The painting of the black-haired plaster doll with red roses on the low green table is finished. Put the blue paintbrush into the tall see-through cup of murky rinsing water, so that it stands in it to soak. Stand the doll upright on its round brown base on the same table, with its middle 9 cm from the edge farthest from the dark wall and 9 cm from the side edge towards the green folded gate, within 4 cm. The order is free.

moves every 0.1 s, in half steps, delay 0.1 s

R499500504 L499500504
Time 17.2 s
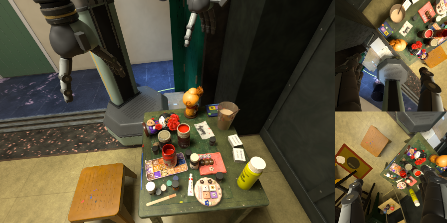C545 R446558339500600500566500575126t500425645i523574647m500574647r477574647e379456347 L527562413500600501433501426126t500576645i523426647m500426647r477426647e493531493

Ri500503499r500503499
R499500504i500511495r500511495
Ri500517491r500517491 L500502503
Ri500521487r500521487
Ri500517489r500517489
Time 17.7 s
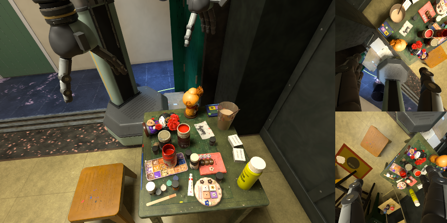C545 R446558339500600501566499575126t500425645i523586641m500574647r477586641e379456347 L527562413500600501433501426126t500576645i523426647m500426647r477426647e493531493

Ri500511492r500511492
Ri500507494r500507494
hold
hold
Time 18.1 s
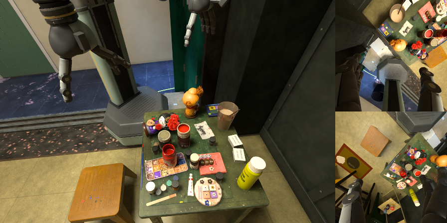C545 R446558339500600501566499575126t500424645i523600631m500574647r477600631e379456347 L527562413500600501433501426126t500576645i523426647m500426647r477426647e493531493

R503502502498504499500t500504500m500496500 L504500508
R507506501498512499500t500507500m500493500 L512500517
R511512496497522498500t500510500m500490500 L525502533
R515516491497532495500t500511500m500490500 L538502546
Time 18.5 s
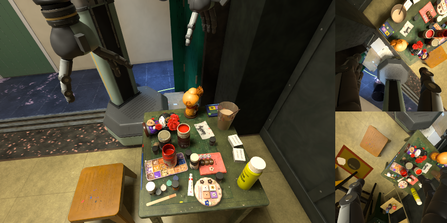C545 R447559338501600500571499570121t500429645i523602629m500568647r477602629e379457347 L529561415500600501433501426126t500576645i523426647m500426647r477426647e493532494

R516522487498542493500t500509500m500490500 L543502552
R518528484496552492500t500508499m500490499 L541502551
R518532481497560490500t500506499m500489499 L535502543
R516532480497560490500t500506500m500489500 L523500532
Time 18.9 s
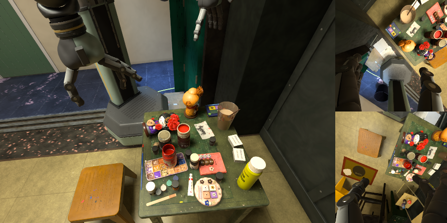C545 R451565334505600496591497542097t500440645i523602629m500555647r477602629e380460347 L538561425500600501433501426126t500576645i523426647m500426647r477426647e494533500

R515532478497560490500t500507500m500489499 L512502520
R515532481499560489500t500508500m500489494e520522501
R515528481499558489500t500509500m500489489
R512526482499556489500t500509499m500489486
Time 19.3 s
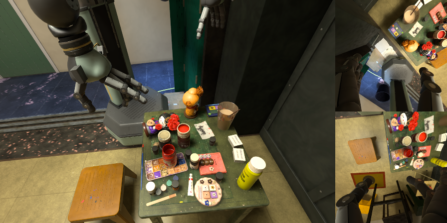C545 R454572328510599492599490498076t500447645i523602629m500541643r477602629e382464347 L540562428500600501433501426126t500576645i523426647m500426647r477426647e495534502

R511528483499556489500t500509496m500490490
R514528483500558487500t500509493m500490495
R514528483500560487500t500509490m500490498
R514528483500560487500t500509487m500490499
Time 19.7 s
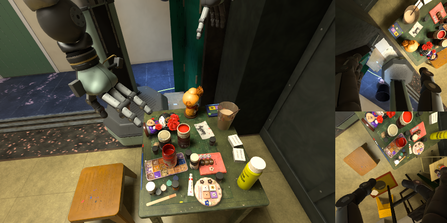C545 R457578323513598487588482455052t500458641i523602629m500528631r477602629e383469348 L540561428500600501433501426126t500576645i523426647m500426647r477426647e495534502

R515526484500560487500t500509489m500494499
R512526484500560487500t500509494m500495500e529528505
R511526486500560487500t500507498m500495500
R511524486500558487500t500507500
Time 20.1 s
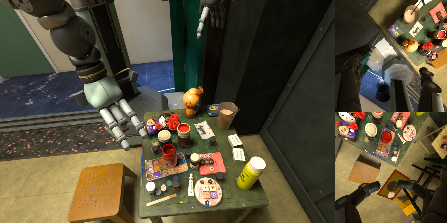C545 R461584318515597480556475421032t500470628i523602629m500520631r477602629e386475349 L540562428500600501433501426126t500576645i523426647m500426647r477426647e495534502

R509524489500558487500t500506501
R506524489501560486500t500506500
R505522491501562486500t500505500
R505520491503560487500t500505500e534530512
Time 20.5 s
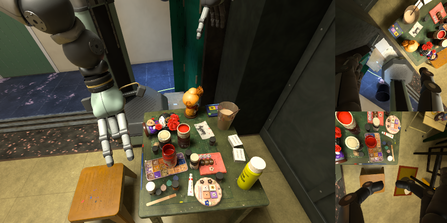C545 R462589315514596475513473405023t500476629i523602629m500516631r477602629e388481351 L540562428500600501433501426126t500576645i523426647m500426647r477426647e495534502

R503520493503560487500t500505500e532536515
R504518495503560487500t500501499i500500501m500497499r500500501e524552522
R500516497504558488500t500504497i500498502m500492496r500498502e519562528
R498512496504556488500t500500499i500500501m500500499r500501500e519560531
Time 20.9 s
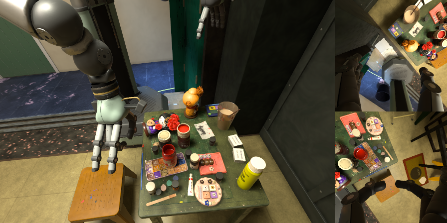C545 R463594312510595471467476409017t500480629i523603629m500515630r477603629e391488353 L540562428500600501433501426126t500576645i523426647m500426647r477426647e495533502

R500510497504554488500t500501500m500503501e520568539
R501508498504554488500i500501499r500501499e521578550
R497506500506556489500e525578556
R496502499506558489500e532570556
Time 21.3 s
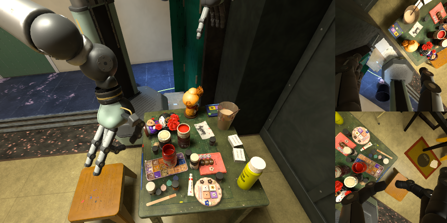C545 R463596310507596471431484429017t500481628i523602630m500516630r477603629e391502362 L540561428500600501433501426126t500576645i523426647m500426647r477426647e495533502

R497502500507562488500e538562556
R497502500508562486500
R498502503507558488500
R498498503506554489500
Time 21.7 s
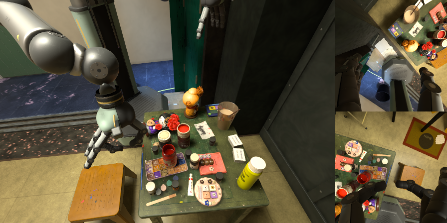C545 R462597310503597476407494465017t500481628i523602629m500516630r477603629e395517374 L540562428500600501433501426126t500576645i523426647m500426647r477426647e495534502

R497498507506542492500
R498498506504530495500
R499498504501518496500
R499498504500510497500
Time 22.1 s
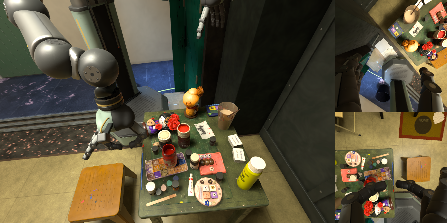C545 R462598310501598479400499491017t500481628i523602629m500516630r477603629e399523382 L540562428500600501433501426126t500576645i523426647m500426647r477426647e495534502

hold
hold
R499498504500500500500
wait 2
L501502506
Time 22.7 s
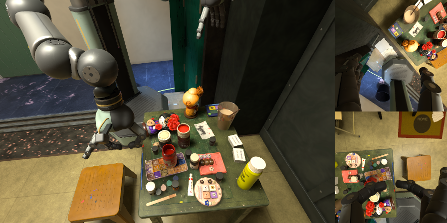C545 R462598310501598479400500493017t500481628i523602629m500516630r477603629e399523383 L540562428500600501433501426126t500576645i523426647m500426647r477426647e495534502

hold
L499502504
R501498506
hold
R501500506 L500504503
R501508506e516496487 L500512503e502502481
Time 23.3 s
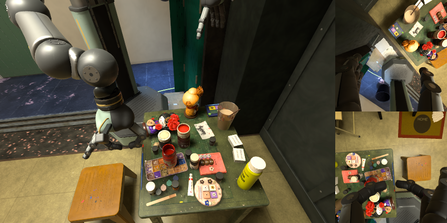C545 R462598310501598479400500493017t500481628i523602629m500516630r477603629e399523383 L540562428500600501433501426126t500576645i523426647m500426647r477426647e495534502

R499520504e516510487 L499522504e503516480
R498532506e514522486 L499534504e505528481
R499540504e514526483 L500544503e507534482
R501548506e514528483 L499552502e504536483
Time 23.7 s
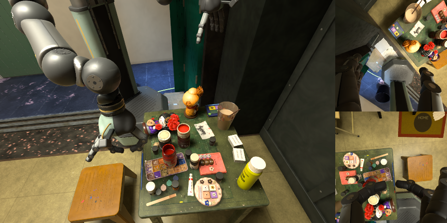C545 R462603310501598479400500494017t500481628i523602629m500516630r477603629e399528383 L540568428500600501433501426126t500576645i523426647m500426647r477426647e494538502

R499548504e515528484 L499550502e505536484
R499542504e514528486 L500544503e507534482
R499538504e514528486 L502542504e507534482
R501538506e514528486 L500542503e507534482
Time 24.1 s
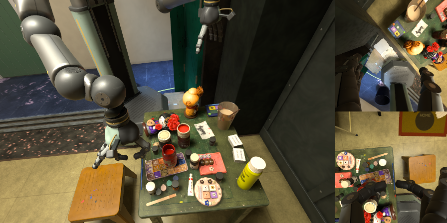C545 R462614310501598479400500494017t500481628i523602629m500516630r477603629e399536383 L540578428500600501433501426126t500576645i523426647m500426647r477426647e494547502

R501540506e514528486 L498542503e507534482
R499538504e514528486 L499540502e508534483
R499536504e514528486 L500540503e508534483
R499538504e514528486 L500540503e507534482
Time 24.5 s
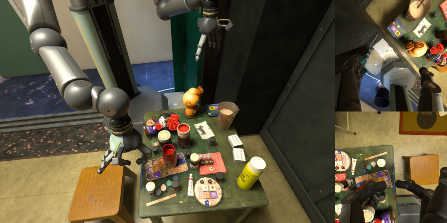C545 R462623310501598479400500494017t500481628i523602629m500516630r477603629e400545383 L540587428500600501433501426126t500576645i523426647m500426647r477426647e494556502

R499538504e514528486 L500540503e505534484
R499538504e513530487 L500540503e505534484
R499538504e513528487 L499542504e507534485
R501538506e514528486 L498540503e507534485
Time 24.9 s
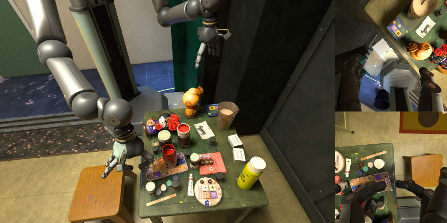C545 R462631310501598479400500494017t500481628i523602629m500516630r477603629e400554383 L540596428500600501433501426126t500576645i523426647m500426647r477426647e494565502

R499540504e514530486 L500542503e507536485
R499540504e513532487 L500542503e507536482
R499532504e513530487 L499536502e508534483
R499522504e512526489 L499524502e511528483
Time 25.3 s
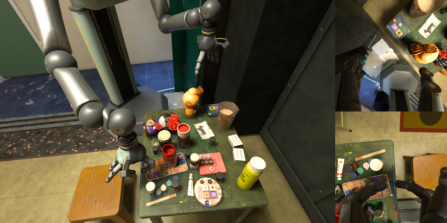C545 R462640310501598479400500494017t500481628i523602629m500516630r477603629e400563383 L540605428500600501433501426126t500576645i523426647m500426647r477426647e494574502

Re512510489 L500512503e508512483
R501500506
hold
hold
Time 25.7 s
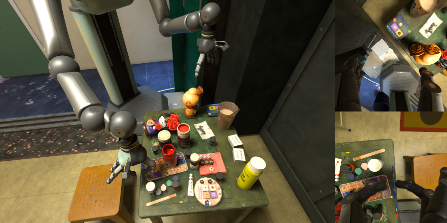C545 R462642310501598479400500494017t500481628i523602629m500516630r477603629e400568383 L540606428500600501433501426126t500576645i523426647m500426647r477426647e494578501

hold
R500512503
R499524502
R496538499e520490488
R497544495500498500500e527490491
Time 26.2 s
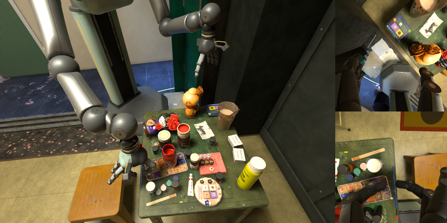C545 R462645310501598479400500494017t500481628i523602629m500516630r477603629e400568382 L540607428500600501433501426126t500576645i523426647m500426647r477426647e494578501

R498544496e533488491
R500538497e534486489
R498528499e534486489
R497520500e532486489
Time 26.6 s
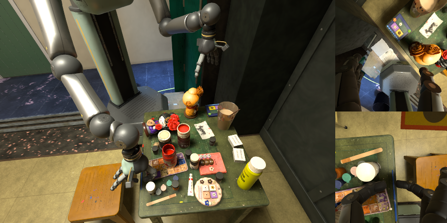C545 R461655308501598480400500493017t500481628i523602629m500516630r477603629e403567383 L540607428500600501433501426126t500576645i523426647m500426647r477426647e494578501

R499510502e526486487
hold
hold
hold
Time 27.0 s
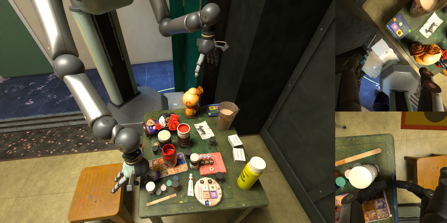C545 R461658307501598479400500493017t500481628i523602629m500516630r477603629e405567383 L540607428500600501433501426126t500576645i523426647m500426647r477426647e494578501

hold
hold
R499498507
hold
hold
R498498506
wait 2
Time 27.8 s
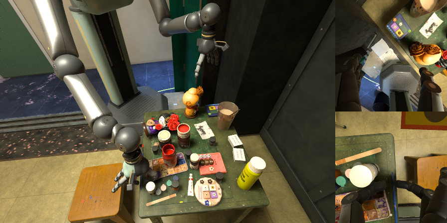C545 R461658308501598479400500493017t500481628i523602629m500516630r477603629e404568383 L540607428500600501433501426126t500576645i523426647m500426647r477426647e494578501

R498500503
R499504502
R497506500
R497506500e530486491
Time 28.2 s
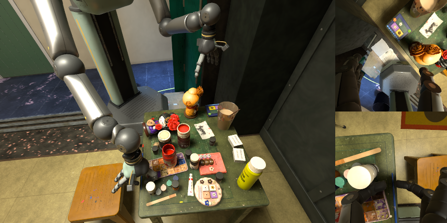C545 R461659307501598479400500493017t500481628i523602629m500516630r477603629e405567383 L540607428500600501433501426126t500576645i523426647m500426647r477426647e494578501

R497506500e532486492
R499508504
R499506504
R498506506
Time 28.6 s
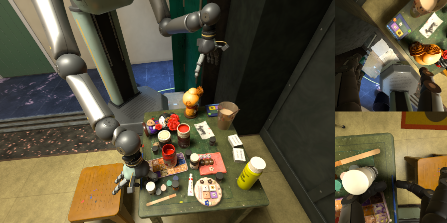C545 R461661306501598479400500493017t500481628i523602629m500516630r477603629e407567383 L540607428500600501433501426126t500576645i523426647m500426647r477426647e494578501

R498506506t500501501
R498506506
R498508506
R498496506
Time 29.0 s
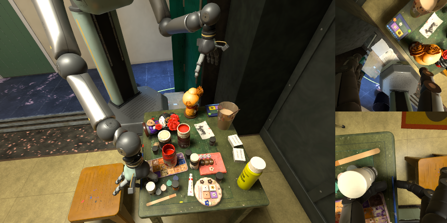C545 R461662306502598479400500493016t500482628i523602629m500516630r477603629e407567383 L540607428500600501433501426126t500576645i523426647m500426647r477426647e494578501

hold
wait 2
R496498505t500499500
hold
Rt500502500m500497500
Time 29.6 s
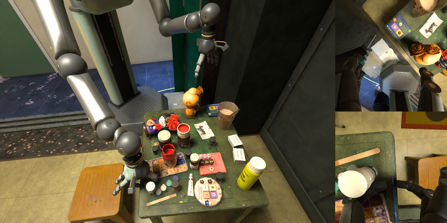C545 R461662306501598479400500493017t500482629i523602629m500517630r477603629e407567383 L540607428500600501433501426126t500576645i523426647m500426647r477426647e494578501

Rt500505500m500495500
hold
Rt500504500m500495500
Rt500503500m500495500
Rt500503500m500495500
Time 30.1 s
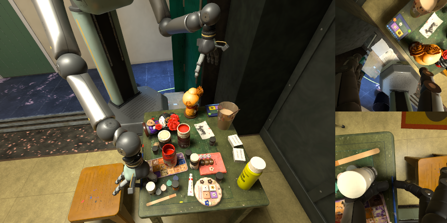C545 R461662306501598479400500493008t500486629i523602629m500512630r477603629e407567383 L540607428500600501433501426126t500576645i523426647m500426647r477426647e494578501

Rt500503500m500495500
Rt500504500m500495500
Rt500504500
Rt500499500m500499500
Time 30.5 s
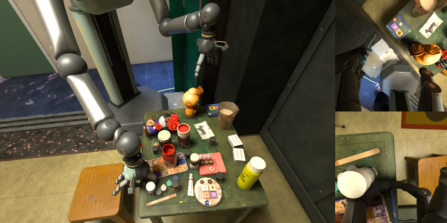C545 R461662306501598479400500493000t500489629i523602629m500506631r477603629e407567383 L540607428500600501433501426126t500576645i523426647m500426647r477426647e494578501

Rt500501498i500498501m500496497r500498502
Rt500503497i500495505m500492495r500494505
Rt500505497i500494505m500491494
Rt500504498i500494505m500493496r500494505
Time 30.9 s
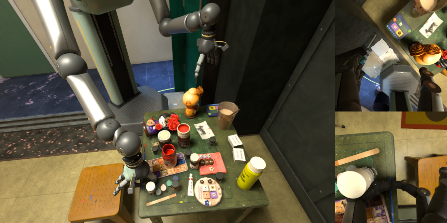C545 R461662306501598479400500493000t500489628i523601630m500505630r477601631e407567383 L540607428500600501433501426126t500576645i523426647m500426647r477426647e494578501

Rt500503499i500492506m500495498r500494505
Rt500502499m500496498r500493505
Rr500493505
R498496506i500504497r500496503
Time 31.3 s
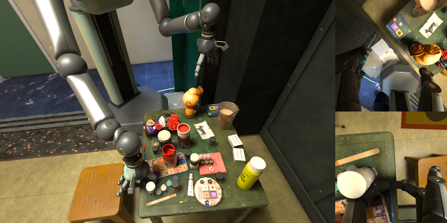C545 R461662306501598479400500493000t500490629i523589640m500505631r477593637e407567383 L540607428500600501433501426126t500576645i523426647m500426647r477426647e494578501

R498492506r500497502
R498486506
R498480506r500500499
R499470504r500500499e511498499
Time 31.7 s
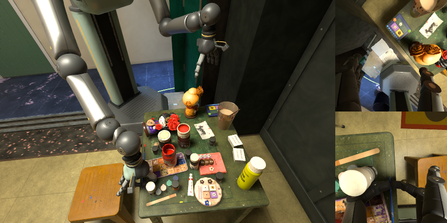C545 R461661307501598479400500493000t500490629i523589640m500505631r477588640e407567384 L540607428500600501433501426126t500576645i523426647m500426647r477426647e494578501

R498454503497498500500r500499500e503504505
R493442505494494501500e489506507
R488432498489490501500r500498501e475504503
R487426494482482501500t500503499i500503498m500495497r500497502
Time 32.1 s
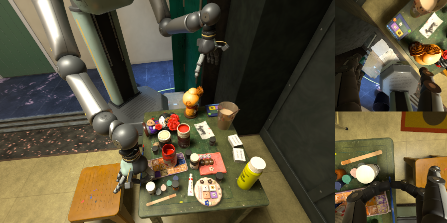C545 R461652307502597477400500491000t500490629i523589640m500505631r477588640e403571388 L540607428500600501433501426126t500576645i523426647m500426647r477426647e494578501

R493418497476474498500t500504498i500502499m500494496r500495503
R502414504474468497500i500501499m500493496r500495503
R519420518477468497500t500505497i500499501m500492495r500494503
R539424528479468494500i500498501m500491494e476498498
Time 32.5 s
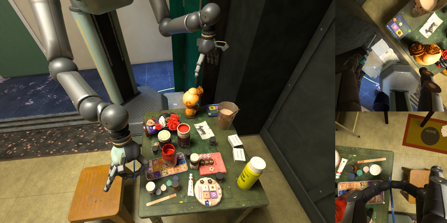C545 R459634306508592462404497473000t500490629i523591639m500505631r477583642e391574391 L540607428500600501433501426126t500576645i523426647m500426647r477426647e494578501

R556432539483468492500i500497502r500496502
R569432545486470489500t500506497
R577440548491474485500i500497502
R581442546492474484500t500504498m500493496e530502501
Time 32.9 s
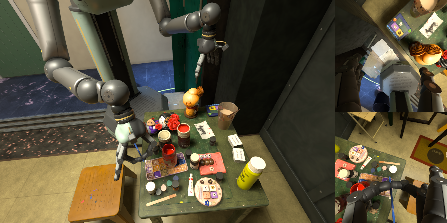C545 R471618313523586454413498452000t500490629i523588641m500505631r477579645e386575394 L540607428500600501433501426126t500576645i523426647m500426647r477426647e494578501

R582444545494476482500t500502499i500499500m500496498r500501500e532500498
R580446544494478482500i500502498r500504498
R586442546493478479500r500505497
R586440546493478479500i500500499r500505497
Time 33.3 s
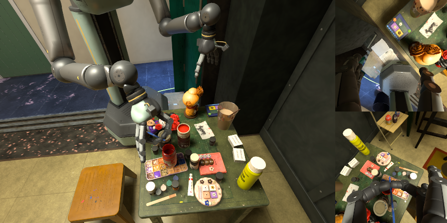C545 R490605323542579456423505436000t500490629i523586641m500505631r477579645e392576396 L540607428500600501433501426126t500576645i523426647m500426647r477426647e494578501

R582442545493478479500e535494495
R579442542492478478500i500498501r500503498e529492490
R581440546490478477500e529492490
R581440549489476476500e529494492
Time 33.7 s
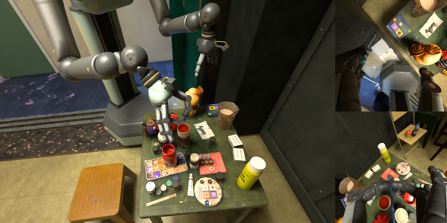C545 R509592332561568460436513424000t500490629i523586641m500505631r477584642e398576396 L540607428500600501433501426126t500576645i523426647m500426647r477426647e494578501

R581440552487476474500e526494493
R582444555486474473500
R580452556484474475500t500503498m500495496r500500501
R576464558484476475500t500504498i500498501m500494496r500498502
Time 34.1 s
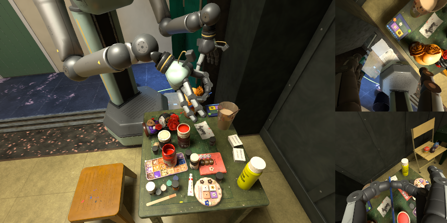C545 R527579343579552468454515412000t500490629i523585641m500505631r477585641e404575396 L540607428500600501433501426126t500576645i523426647m500426647r477426647e494578501

R578472562484474475500t500503498i500496502r500496503
R578482565484474475500e534492499
R576492566486476476500t500504498i500496502m500493496r500497501e536492500
R571502565485478478500t500505497i500496502m500492495r500498501e537492504
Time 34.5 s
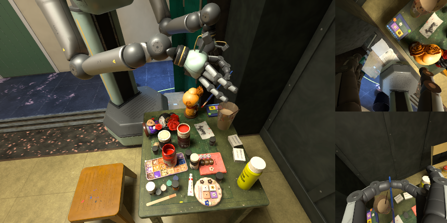C545 R545572356592533479474511404000t500490629i523583643m500505631r477583643e410575397 L540607428500600501433501426126t500576645i523426647m500426647r477426647e494578501

R565508562485480480500m500491494r500498501e539490506
R558512559487482482500m500492495r500497501e539488506
R544512548491486485500t500504498i500498501e534490502
R531512538493490489500t500502499i500499500m500495497
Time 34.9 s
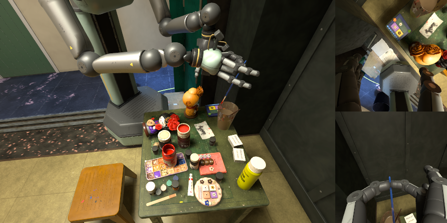C545 R560573369598517491491504401000t500490629i523579644m500505631r477580644e417574400 L540607428500600501433501426126t500576645i523426647m500426647r477426647e494578501

R520508523495494493500i500503499r500503498
R512504514495496496500i500505498r500505497
Ri500506497r500506497
R499502504500500500500
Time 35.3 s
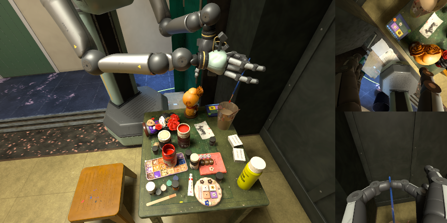C545 R565574375599511496496500400000t500490629i523581644m500505631r477580643e420573401 L540607428500600501433501426126t500576645i523426647m500426647r477426647e494578501

hold
Ri500502499r500502499
R500504503
R500514503
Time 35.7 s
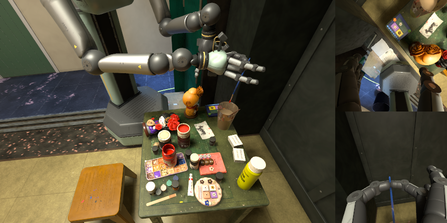C545 R565574375599511496496500400000t500490629i523585642m500505631r477584642e420573401 L540607428500600501433501426126t500576645i523426647m500426647r477426647e494578501

R498530503
R498552503
R498568503
R496572505
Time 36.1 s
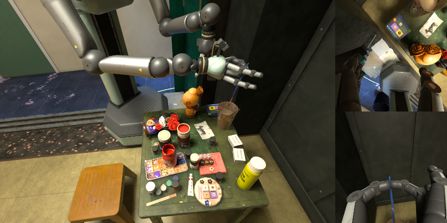C545 R565581375599511496496500400000t500490629i523586641m500505631r477585641e420574402 L540607428500600501433501426126t500576645i523426647m500426647r477426647e494578501

R496574505500500503500
R496574505
R496570505
R496564505
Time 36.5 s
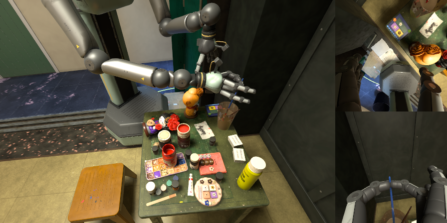C545 R564597375599512496496500400000t500490629i523586641m500505631r477585641e422574404 L540607428500600501433501426126t500576645i523426647m500426647r477426647e494578501

R496556502
R496546502
R498532503
R499520504
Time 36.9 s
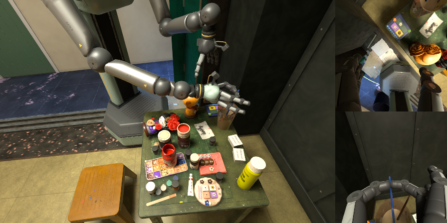C545 R564610375599511496496500400000t500490629i523586641m500505631r477585641e425573405 L540607428500600501433501426126t500576645i523426647m500426647r477426647e494578501

R498510503
hold
hold
hold
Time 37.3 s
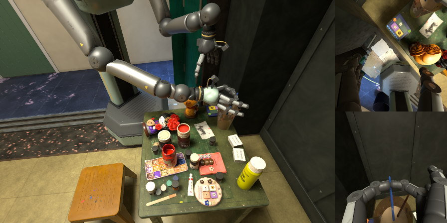C545 R564613376599512496496500400000t500490629i523586641m500505631r477585641e426572405 L540607428500600501433501426126t500576645i523426647m500426647r477426647e494578501

Rt500501500m500497499
Rt500491509i500498501m500505505r500498501
Rt500469518i500493503m500532518r500494503
Rt500449518i500490505m500551520r500490505
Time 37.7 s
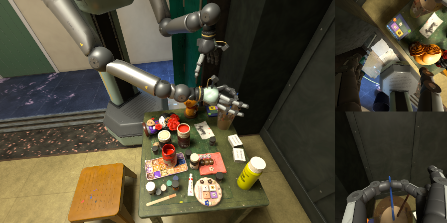C545 R564613375599512496496500400000t500489631i523585641m500505632r477585641e426572405 L540607428500600501433501426126t500576645i523426647m500426647r477426647e494578501

Rt500445508i500490504m500551511r500491504
Rt500460500i500494503m500536500r500494503
Rt500477496m500521496
Rt500489497m500515496
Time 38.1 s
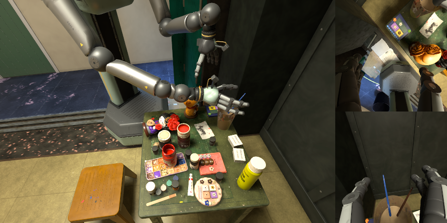C545 R564613375599512496496500400106t500435648i523575646m500559650r477575646e426572405 L540607428500600501433501426126t500576645i523426647m500426647r477426647e494578501

hold
R498498503t500501499i500497500m500501498r500497500
R492490504t500501501i500498501m500499500r500498501
R480478502t500500499i500499500m500500499r500499500
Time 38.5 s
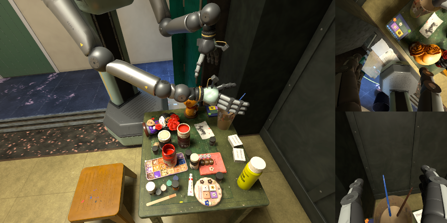C545 R564612375599512496496500400126t500426645i523573647m500573647r477574647e426572405 L540607428500600501433501426126t500576645i523426647m500426647r477426647e494578501

R468462502500500503500t500500499m500501500e460510486
R468460502499500504500t500504501i500498501m500498501r500498501e462510490
R480478502t500500499i500500499m500499500r500500499e491506508
R495496503t500501500i500499500m500499500r500499500e518502525
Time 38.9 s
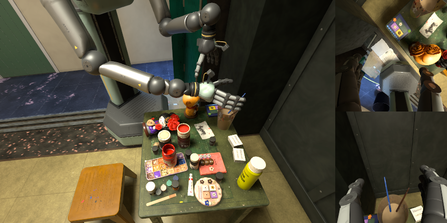C545 R558606375599514496496500400126t500428645i523572647m500572647r477572647e417576405 L540607428500600501433501426126t500576645i523426647m500426647r477426647e494578501

Rt500504501i500498500m500498500r500498500e528498530
Rt500499500i500499500m500500499r500499500e530496527
Rt500499500e531496525
Rt500498499m500501500e532494523
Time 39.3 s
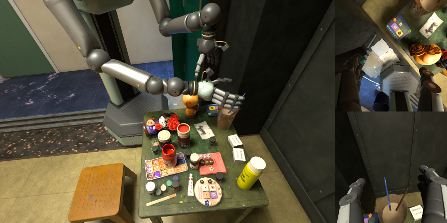C545 R557605375599514496496500400122t500430646i523570647m500569647r477570647e420577413 L540607428500600501433501426126t500576645i523426647m500426647r477426647e494578501

R496498502499500502500t500501499i500499499m500498500r500499499e529492521
R478490498496502512500t500504500i500496500m500494501r500496500e502502517
R456486491493504522500t500508500i500493500m500491500r500493500
R438496481487506536500t500510500i500495500m500495500r500495500
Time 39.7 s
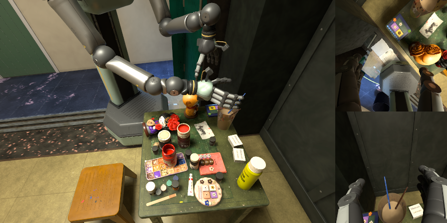C545 R556604375598517495496498400120t500430645i523568647m500568647r477569647e422578421 L540607428500600501433501426126t500576645i523426647m500426647r477426647e494578501

R430508475484506546500t500503500i500496500m500496500r500496500
R423514469483506553500t500501500i500496500m500497500r500496500
R415514468482506557500t500500499i500496500r500496500
R407514472484504562500t500502500
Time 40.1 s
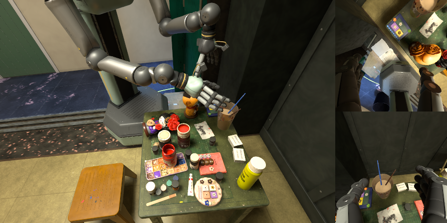C545 R541606369588547488494486401107t500436645i523562647m500561647r477562647e412581422 L540607428500600501433501426126t500576645i523426647m500426647r477426647e494578501

R407514479487502561500i500501500m500501500r500501500
R403512489491498559500t500503500i500498500m500498500r500498500
R402514501495496557500t500501500i500499500m500499500r500499500
R399520514501494557500i500499500r500499500
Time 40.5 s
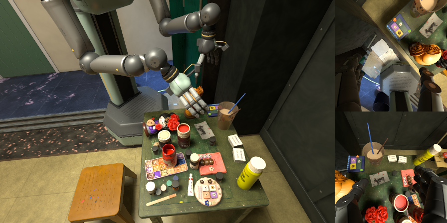C545 R519609364559578481502475403105t500438645i523560647m500560647r477560647e408581417 L540607428500600501433501426126t500576645i523426647m500426647r477426647e494578501

R402526524506492556500t500505500i500498500m500497500r500498500
R407530530510488554500t500501500i500499500m500499500r500499500
R413532533511486550500i500500499m500501500r500500499
R417534533513486548500i500501500r500501500e513496510
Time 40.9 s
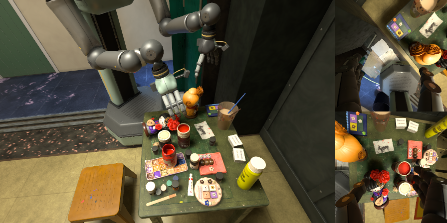C545 R497614368525596486516481403099t500441645i523558647m500558647r477558647e415581426 L540607428500600501433501426126t500576645i523426647m500426647r477426647e494578501

R427532531513488544500m500501500e498500493
R447526524511490532500e496500486
R466516517508494519500e501500486
R485508509504498511500
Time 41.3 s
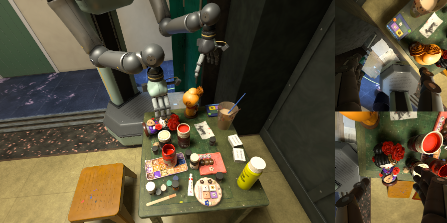C545 R481621374496600496529497404102t500440645i523559647m500559647r477559647e415581429 L540607428500600501433501426126t500576645i523426647m500426647r477426647e494578501

hold
R500500503
hold
R500502503
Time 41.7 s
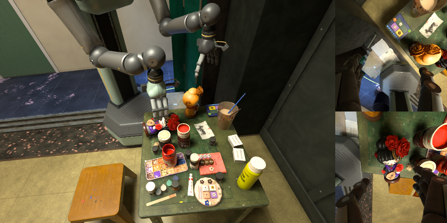C545 R479621375491600497529500404102t500440645i523559647m500559647r477559647e415581429 L540607428500600501433501426126t500576645i523426647m500426647r477426647e494578501

R499512502
R499524502498498499500
R499544502500496497500
R497562500501496498500
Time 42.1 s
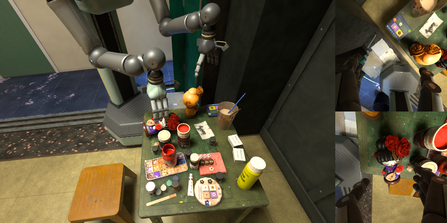C545 R479624375491600497530500405102t500440645i523559647m500559647r477559647e413581428 L540607428500600501433501426126t500576645i523426647m500426647r477426647e494578501

R496568499
R494564501498498499500t500502500i500498500m500499500r500498500
R494560501t500505500i500495500m500495500r500495500
R496556502
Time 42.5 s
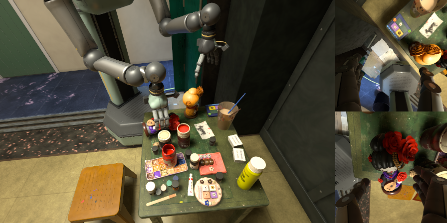C545 R478638374492600497532500405101t500440645i523559647m500559647r477559647e408582424 L540607428500600501433501426126t500576645i523426647m500426647r477426647e494578501

R497546500i500495500m500495500r500495500
R497538500
R499524502t500500499i500499500m500501500r500499500
R497514500t500505500i500496500m500496500r500496500
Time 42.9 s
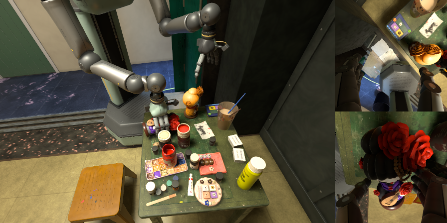C545 R477648374492600497532500405092t500444645i523554647m500554647r477554647e405582420 L540607428500600501433501426126t500576645i523426647m500426647r477426647e494578501

Rt500498500i500499500m500499500r500499500
Rt500499500m500499500
Rt500500499i500498500m500499500r500498500
Rt500505500i500495500m500495500r500495500
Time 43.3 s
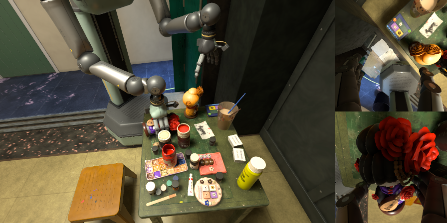C545 R477650374492600497532500405090t500444645i523552647m500552647r477552647e404582419 L540607428500600501433501426126t500576645i523426647m500426647r477426647e494578501

hold
Rt500505500i500495500m500495500r500495500
Rt500504500i500495500m500495500r500495500
Ri500500501m500495500r500495500
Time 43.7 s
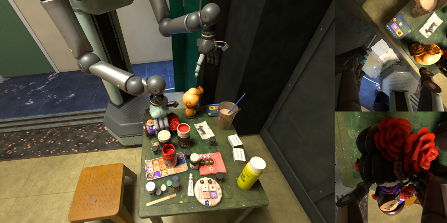C545 R477650374492600497532500405082t500448645i523548647m500548647r477547646e404582419 L540607428500600501433501426126t500576645i523426647m500426647r477426647e494578501

Rt500503500i500501500m500495500r500495500
Rt500504500i500502500m500495500r500495500
Rt500504500m500495500r500495500
Rt500504500m500495500r500495500
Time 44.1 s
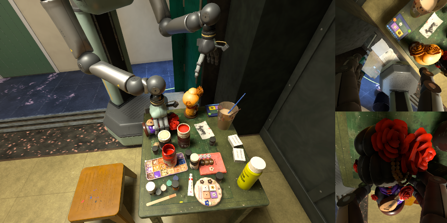C545 R477650374492600497532500405073t500452645i523547647m500542647r477542646e404582419 L540607428500600501433501426126t500576645i523426647m500426647r477426647e494578501

Rt500504500m500495500r500495500
Rt500505500m500495500r500495500
Rt500505500m500495500r500495500
Rt500505500m500495500r500495500
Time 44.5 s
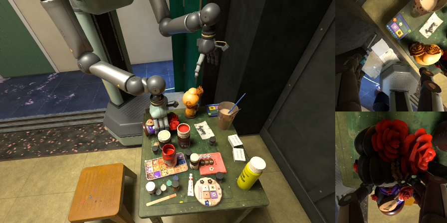C545 R477650374492600497532500405063t500456645i523548647m500536647r477536647e404582419 L540607428500600501433501426126t500576645i523426647m500426647r477426647e494578501

Rt500505500m500495500r500495500
Rt500505500m500495500r500495500
Rt500505500m500495500r500495500
Rt500499500m500495500r500500499
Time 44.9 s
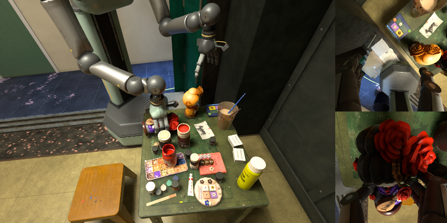C545 R477650374492600497532500405053t500461645i523548647m500531647r477532647e404582419 L540607428500600501433501426126t500576645i523426647m500426647r477426647e494578501

Rt500499500m500495500r500501500
Rm500495500
Rm500495500
Rt500507499i500497500m500497499r500497499
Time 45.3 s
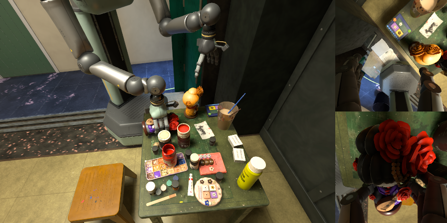C545 R477650374492600497532500405048t500460645i523548647m500526647r477532647e404582419 L540607428500600501433501426126t500576645i523426647m500426647r477426647e494578501

Rt500520496i500490500m500492498r500490498
Rt500532491i500484499m500487495r500484496
Rt500532490i500484499m500485495r500483496
Rt500533489i500483498m500483495r500480495
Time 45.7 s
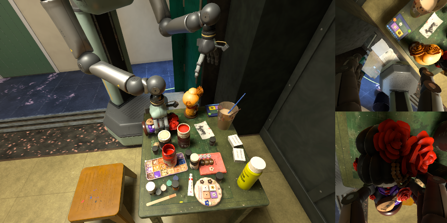C545 R477650374492600497532500405042t500464645i523544647m500523646r477531646e404582419 L540607428500600501433501426126t500576645i523426647m500426647r477426647e494578501

Ri500483498m500485496
hold
Rm500488497
hold
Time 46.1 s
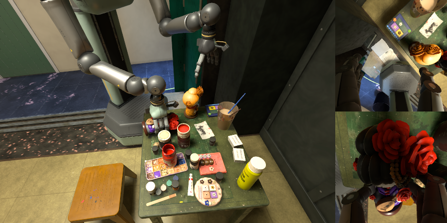C545 R477650374492600497532500405038t500464644i523543646m500520645r477530646e404582419 L540607428500600501433501426126t500576645i523426647m500426647r477426647e494578501

Re515494484
hold
Re522492476
Re524490470
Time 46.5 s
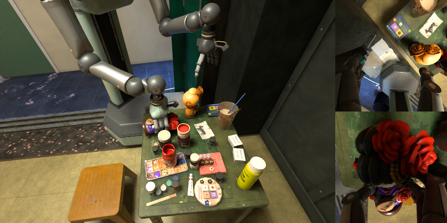C545 R477650374492600497532500405038t500464644i523543646m500520645r477530646e405582418 L540607428500600501433501426126t500576645i523426647m500426647r477426647e494578501

Re522490469
Re519488469
Re518488468
R499494502
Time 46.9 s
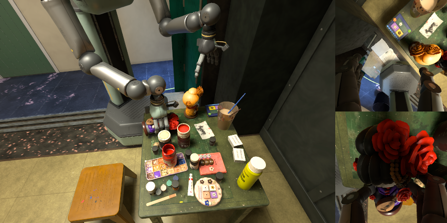C545 R477650374492600497532500405038t500464644i523543646m500520645r477530646e408581415 L540607428500600501433501426126t500576645i523426647m500426647r477426647e494578501

R500486503
R502476504501500496500
R499472504500502490500
R498468509501506483500
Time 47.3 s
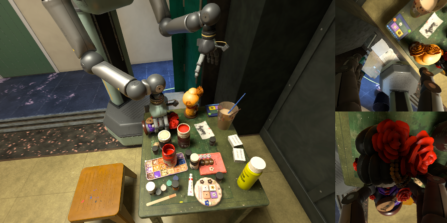C545 R477648374494600497532500405038t500464644i523543646m500520645r477530646e410581416 L540607428500600501433501426126t500576645i523426647m500426647r477426647e494578501

R497470510502508476500m500491498r500479495e488506518
R497474510502508468500
R497480510503508467500
R496480512503508467500
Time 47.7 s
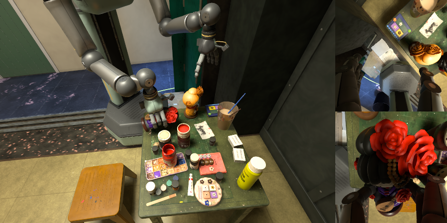C545 R477641376511599498527495404036t500465644i523543646m500519645r477531646e406583424 L540607428500600501433501426126t500576645i523426647m500426647r477426647e494578501

R496480512503508464500
R497482513503508464500
R498482512505508465500
R498484512505510465500
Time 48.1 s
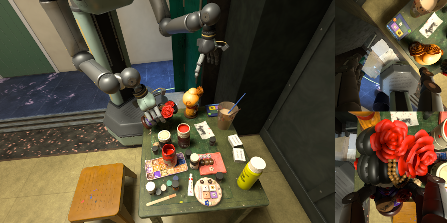C545 R477637378536593499519492402036t500465644i523543646m500519645r477531646e392584428 L540607428500600501433501426126t500576645i523426647m500426647r477426647e494578501

R497490513503510464500
R497498513503510461500
R497502513503510461500
R498506512503508464500
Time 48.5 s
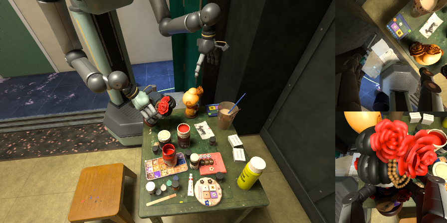C545 R478635380560580499510491401036t500465644i523543646m500519645r477531646e380583438 L540607428500600501433501426126t500576645i523426647m500426647r477426647e494578501

R498510512502508466500
R498510512503510464500
R499510514503510464500m500492499
R500510513503510464500
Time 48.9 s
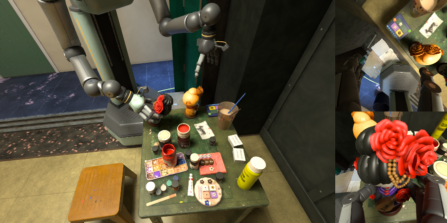C545 R478636382579561496501492400036t500465644i523543646m500519645r477531646e376582447 L540607428500600501433501426126t500576645i523426647m500426647r477426647e494578501

R500512513503508464500
R500510510503508464500
R501510511503510464500
R501508511502508468500
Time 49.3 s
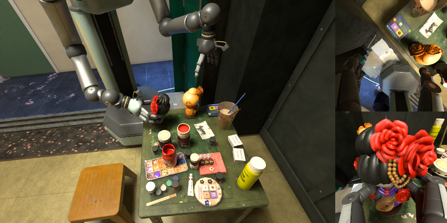C545 R478638384592538491492496400036t500465644i523543646m500519646r477531646e376581452 L540607428500600501433501426126t500576645i523426647m500426647r477426647e494578501

R503506510501506473500
R501504506502504481500
R499502504502504488500
R499500504
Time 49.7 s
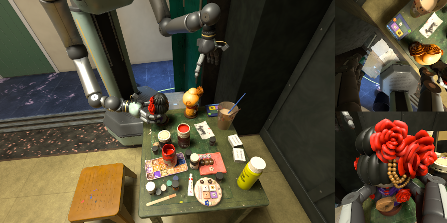C545 R478639386597519486486500401036t500465644i523543646m500519646r477531646e378582450 L540607428500600501433501426126t500576645i523426647m500426647r477426647e494578501

hold
hold
R500500503
R500504503
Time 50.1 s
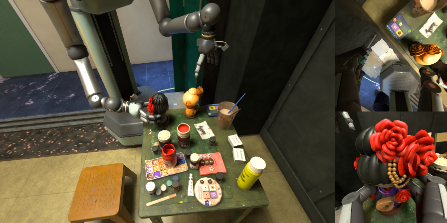C545 R478639386597517485485500401036t500465644i523543646m500519646r477531646e378582450 L540607428500600501433501426126t500576645i523426647m500426647r477426647e494578501

R500508503
R499510502
R499510502
R500510503
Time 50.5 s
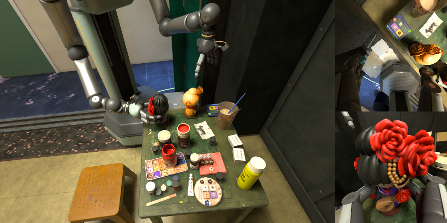C545 R478641386597517485485500401036t500465644i523543646m500519646r477531646e378582449 L540607428500600501433501426126t500576645i523426647m500426647r477426647e494578501

R500512503
R499510502
R499498502
hold
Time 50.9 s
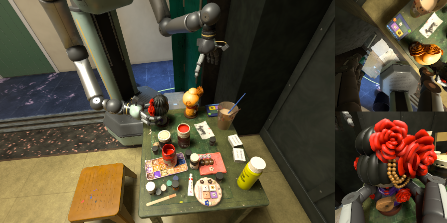C545 R478642386598517485485500401036t500465644i523542646m500519646r477531646e379582448 L540607428500600501433501426126t500576645i523426647m500426647r477426647e494578501

hold
hold
hold
hold
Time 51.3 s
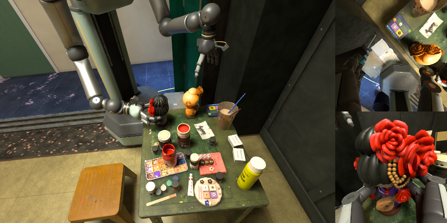C545 R478642386597517485485500401036t500465644i523542646m500519646r477531646e379582448 L540607428500600501433501426126t500576645i523426647m500426647r477426647e494578501

R500500503t500521495i500489499m500494499r500486497
Rt500505499i500497500m500499500r500497500
Rt500499500i500501500m500501500r500501500
hold
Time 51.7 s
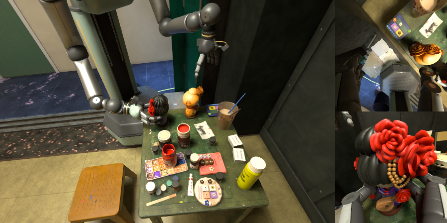C545 R478642386597517485485500401037t500465644i523543646m500519646r477531646e379582448 L540607428500600501433501426126t500576645i523426647m500426647r477426647e494578501

Ri500501500m500501500r500501500
Rt500499500i500501500m500501500r500501500
Rt500497500i500504500m500504500r500504500
Rt500492500i500508500m500512500r500509500
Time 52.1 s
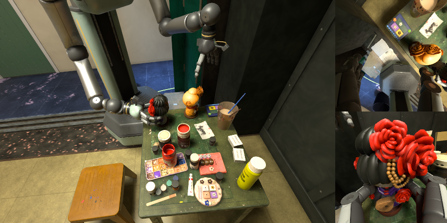C545 R478642386597517485485500401040t500463645i523544646m500521646r477533646e379582448 L540607428500600501433501426126t500576645i523426647m500426647r477426647e494578501

Rt500488500i500510500m500519500r500511500
Rt500484500i500511500m500522500r500512500
Rt500481499i500511500m500521500r500512500
Rt500480498i500511500m500518500r500512500
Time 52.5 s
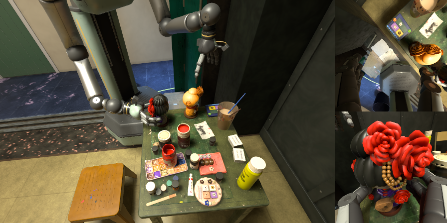C545 R478642386597517485485500401067t500452645i523554647m500537647r477543646e379582448 L540607428500600501433501426126t500576645i523426647m500426647r477426647e494578501

Rt500486499i500511500m500515500r500512500
Rt500492500i500510500m500513500r500512500
Rt500498501i500508500m500509500r500509500
Ri500503500
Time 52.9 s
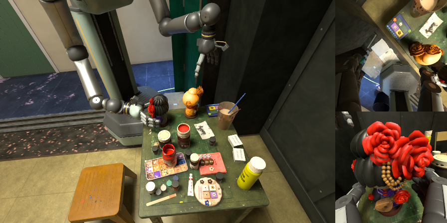C545 R478642386597517485485500401105t500435644i523568647m500558647r477558647e379582448 L540607428500600501433501426126t500576645i523426647m500426647r477426647e494578501

Rt500501501i500499500
hold
R498500503t500498501i500501500m500503500r500503500
R489500504t500494500i500504500m500507500r500506500
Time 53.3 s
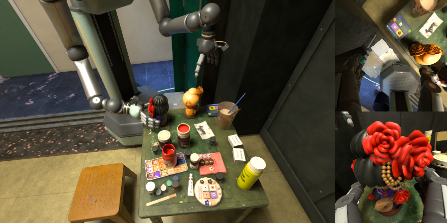C545 R478642386597517485485500401110t500435645i523570647m500562647r477563647e379582448 L540607428500600501433501426126t500576645i523426647m500426647r477426647e494578501

R478500505t500493500m500507500r500507500
R461498507
R446494510m500502500
R432488512i500499500
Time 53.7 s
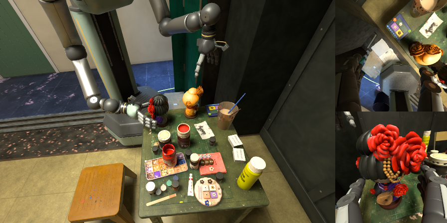C545 R473642386597517485485500401124t500429645i523574647m500570647r477570647e376581450 L540607428500600501433501426126t500576645i523426647m500426647r477426647e494578501

R426480513i500498500
R420476513i500498500
R428476514i500498500
R448480510
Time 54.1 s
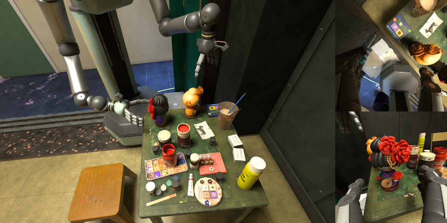C545 R457638389597518486485500401125t500428645i523572647m500571647r477570647e365577455 L540607428500600501433501426126t500576645i523426647m500426647r477426647e494578501

R469488506i500499500
R488496503
hold
hold
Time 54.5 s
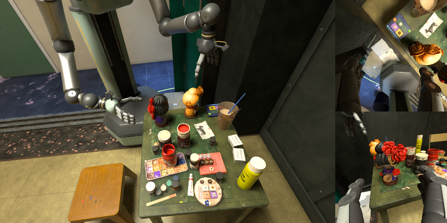C545 R450635390597517486485500401125t500428645i523571647m500571647r477570647e360575457 L540607428500600501433501426126t500576645i523426647m500426647r477426647e494578501

hold
hold
hold
hold
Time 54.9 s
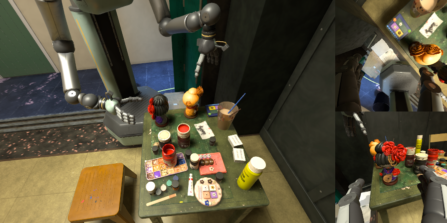C545 R450635390597517486485500401125t500428645i523571647m500571647r477570647e360575457 L540607428500600501433501426126t500576645i523426647m500426647r477426647e494578501

hold
hold
hold
hold
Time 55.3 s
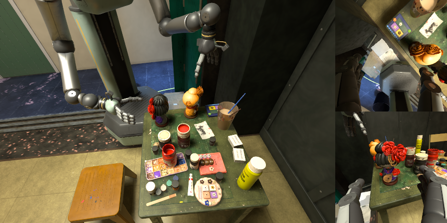C545 R450635390597517486485500401125t500428645i523571647m500571647r477570647e360575457 L540607428500600501433501426126t500576645i523426647m500426647r477426647e494578501

hold
hold
hold
hold
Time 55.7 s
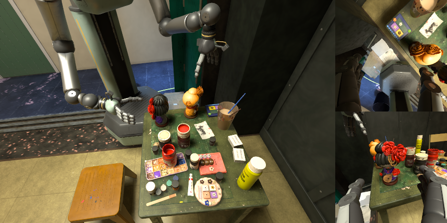C545 R450635390597517486485500401125t500428645i523571647m500571647r477570647e360575457 L540607428500600501433501426126t500576645i523426647m500426647r477426647e494578501

hold
hold
hold
hold
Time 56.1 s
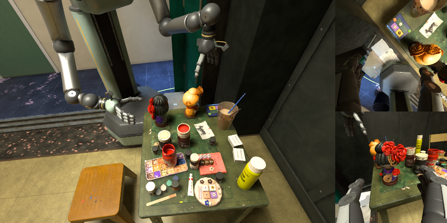C545 R450635390597517486485500401125t500428645i523571647m500571647r477570647e360575457 L540607428500600501433501426126t500576645i523426647m500426647r477426647e494578501

done
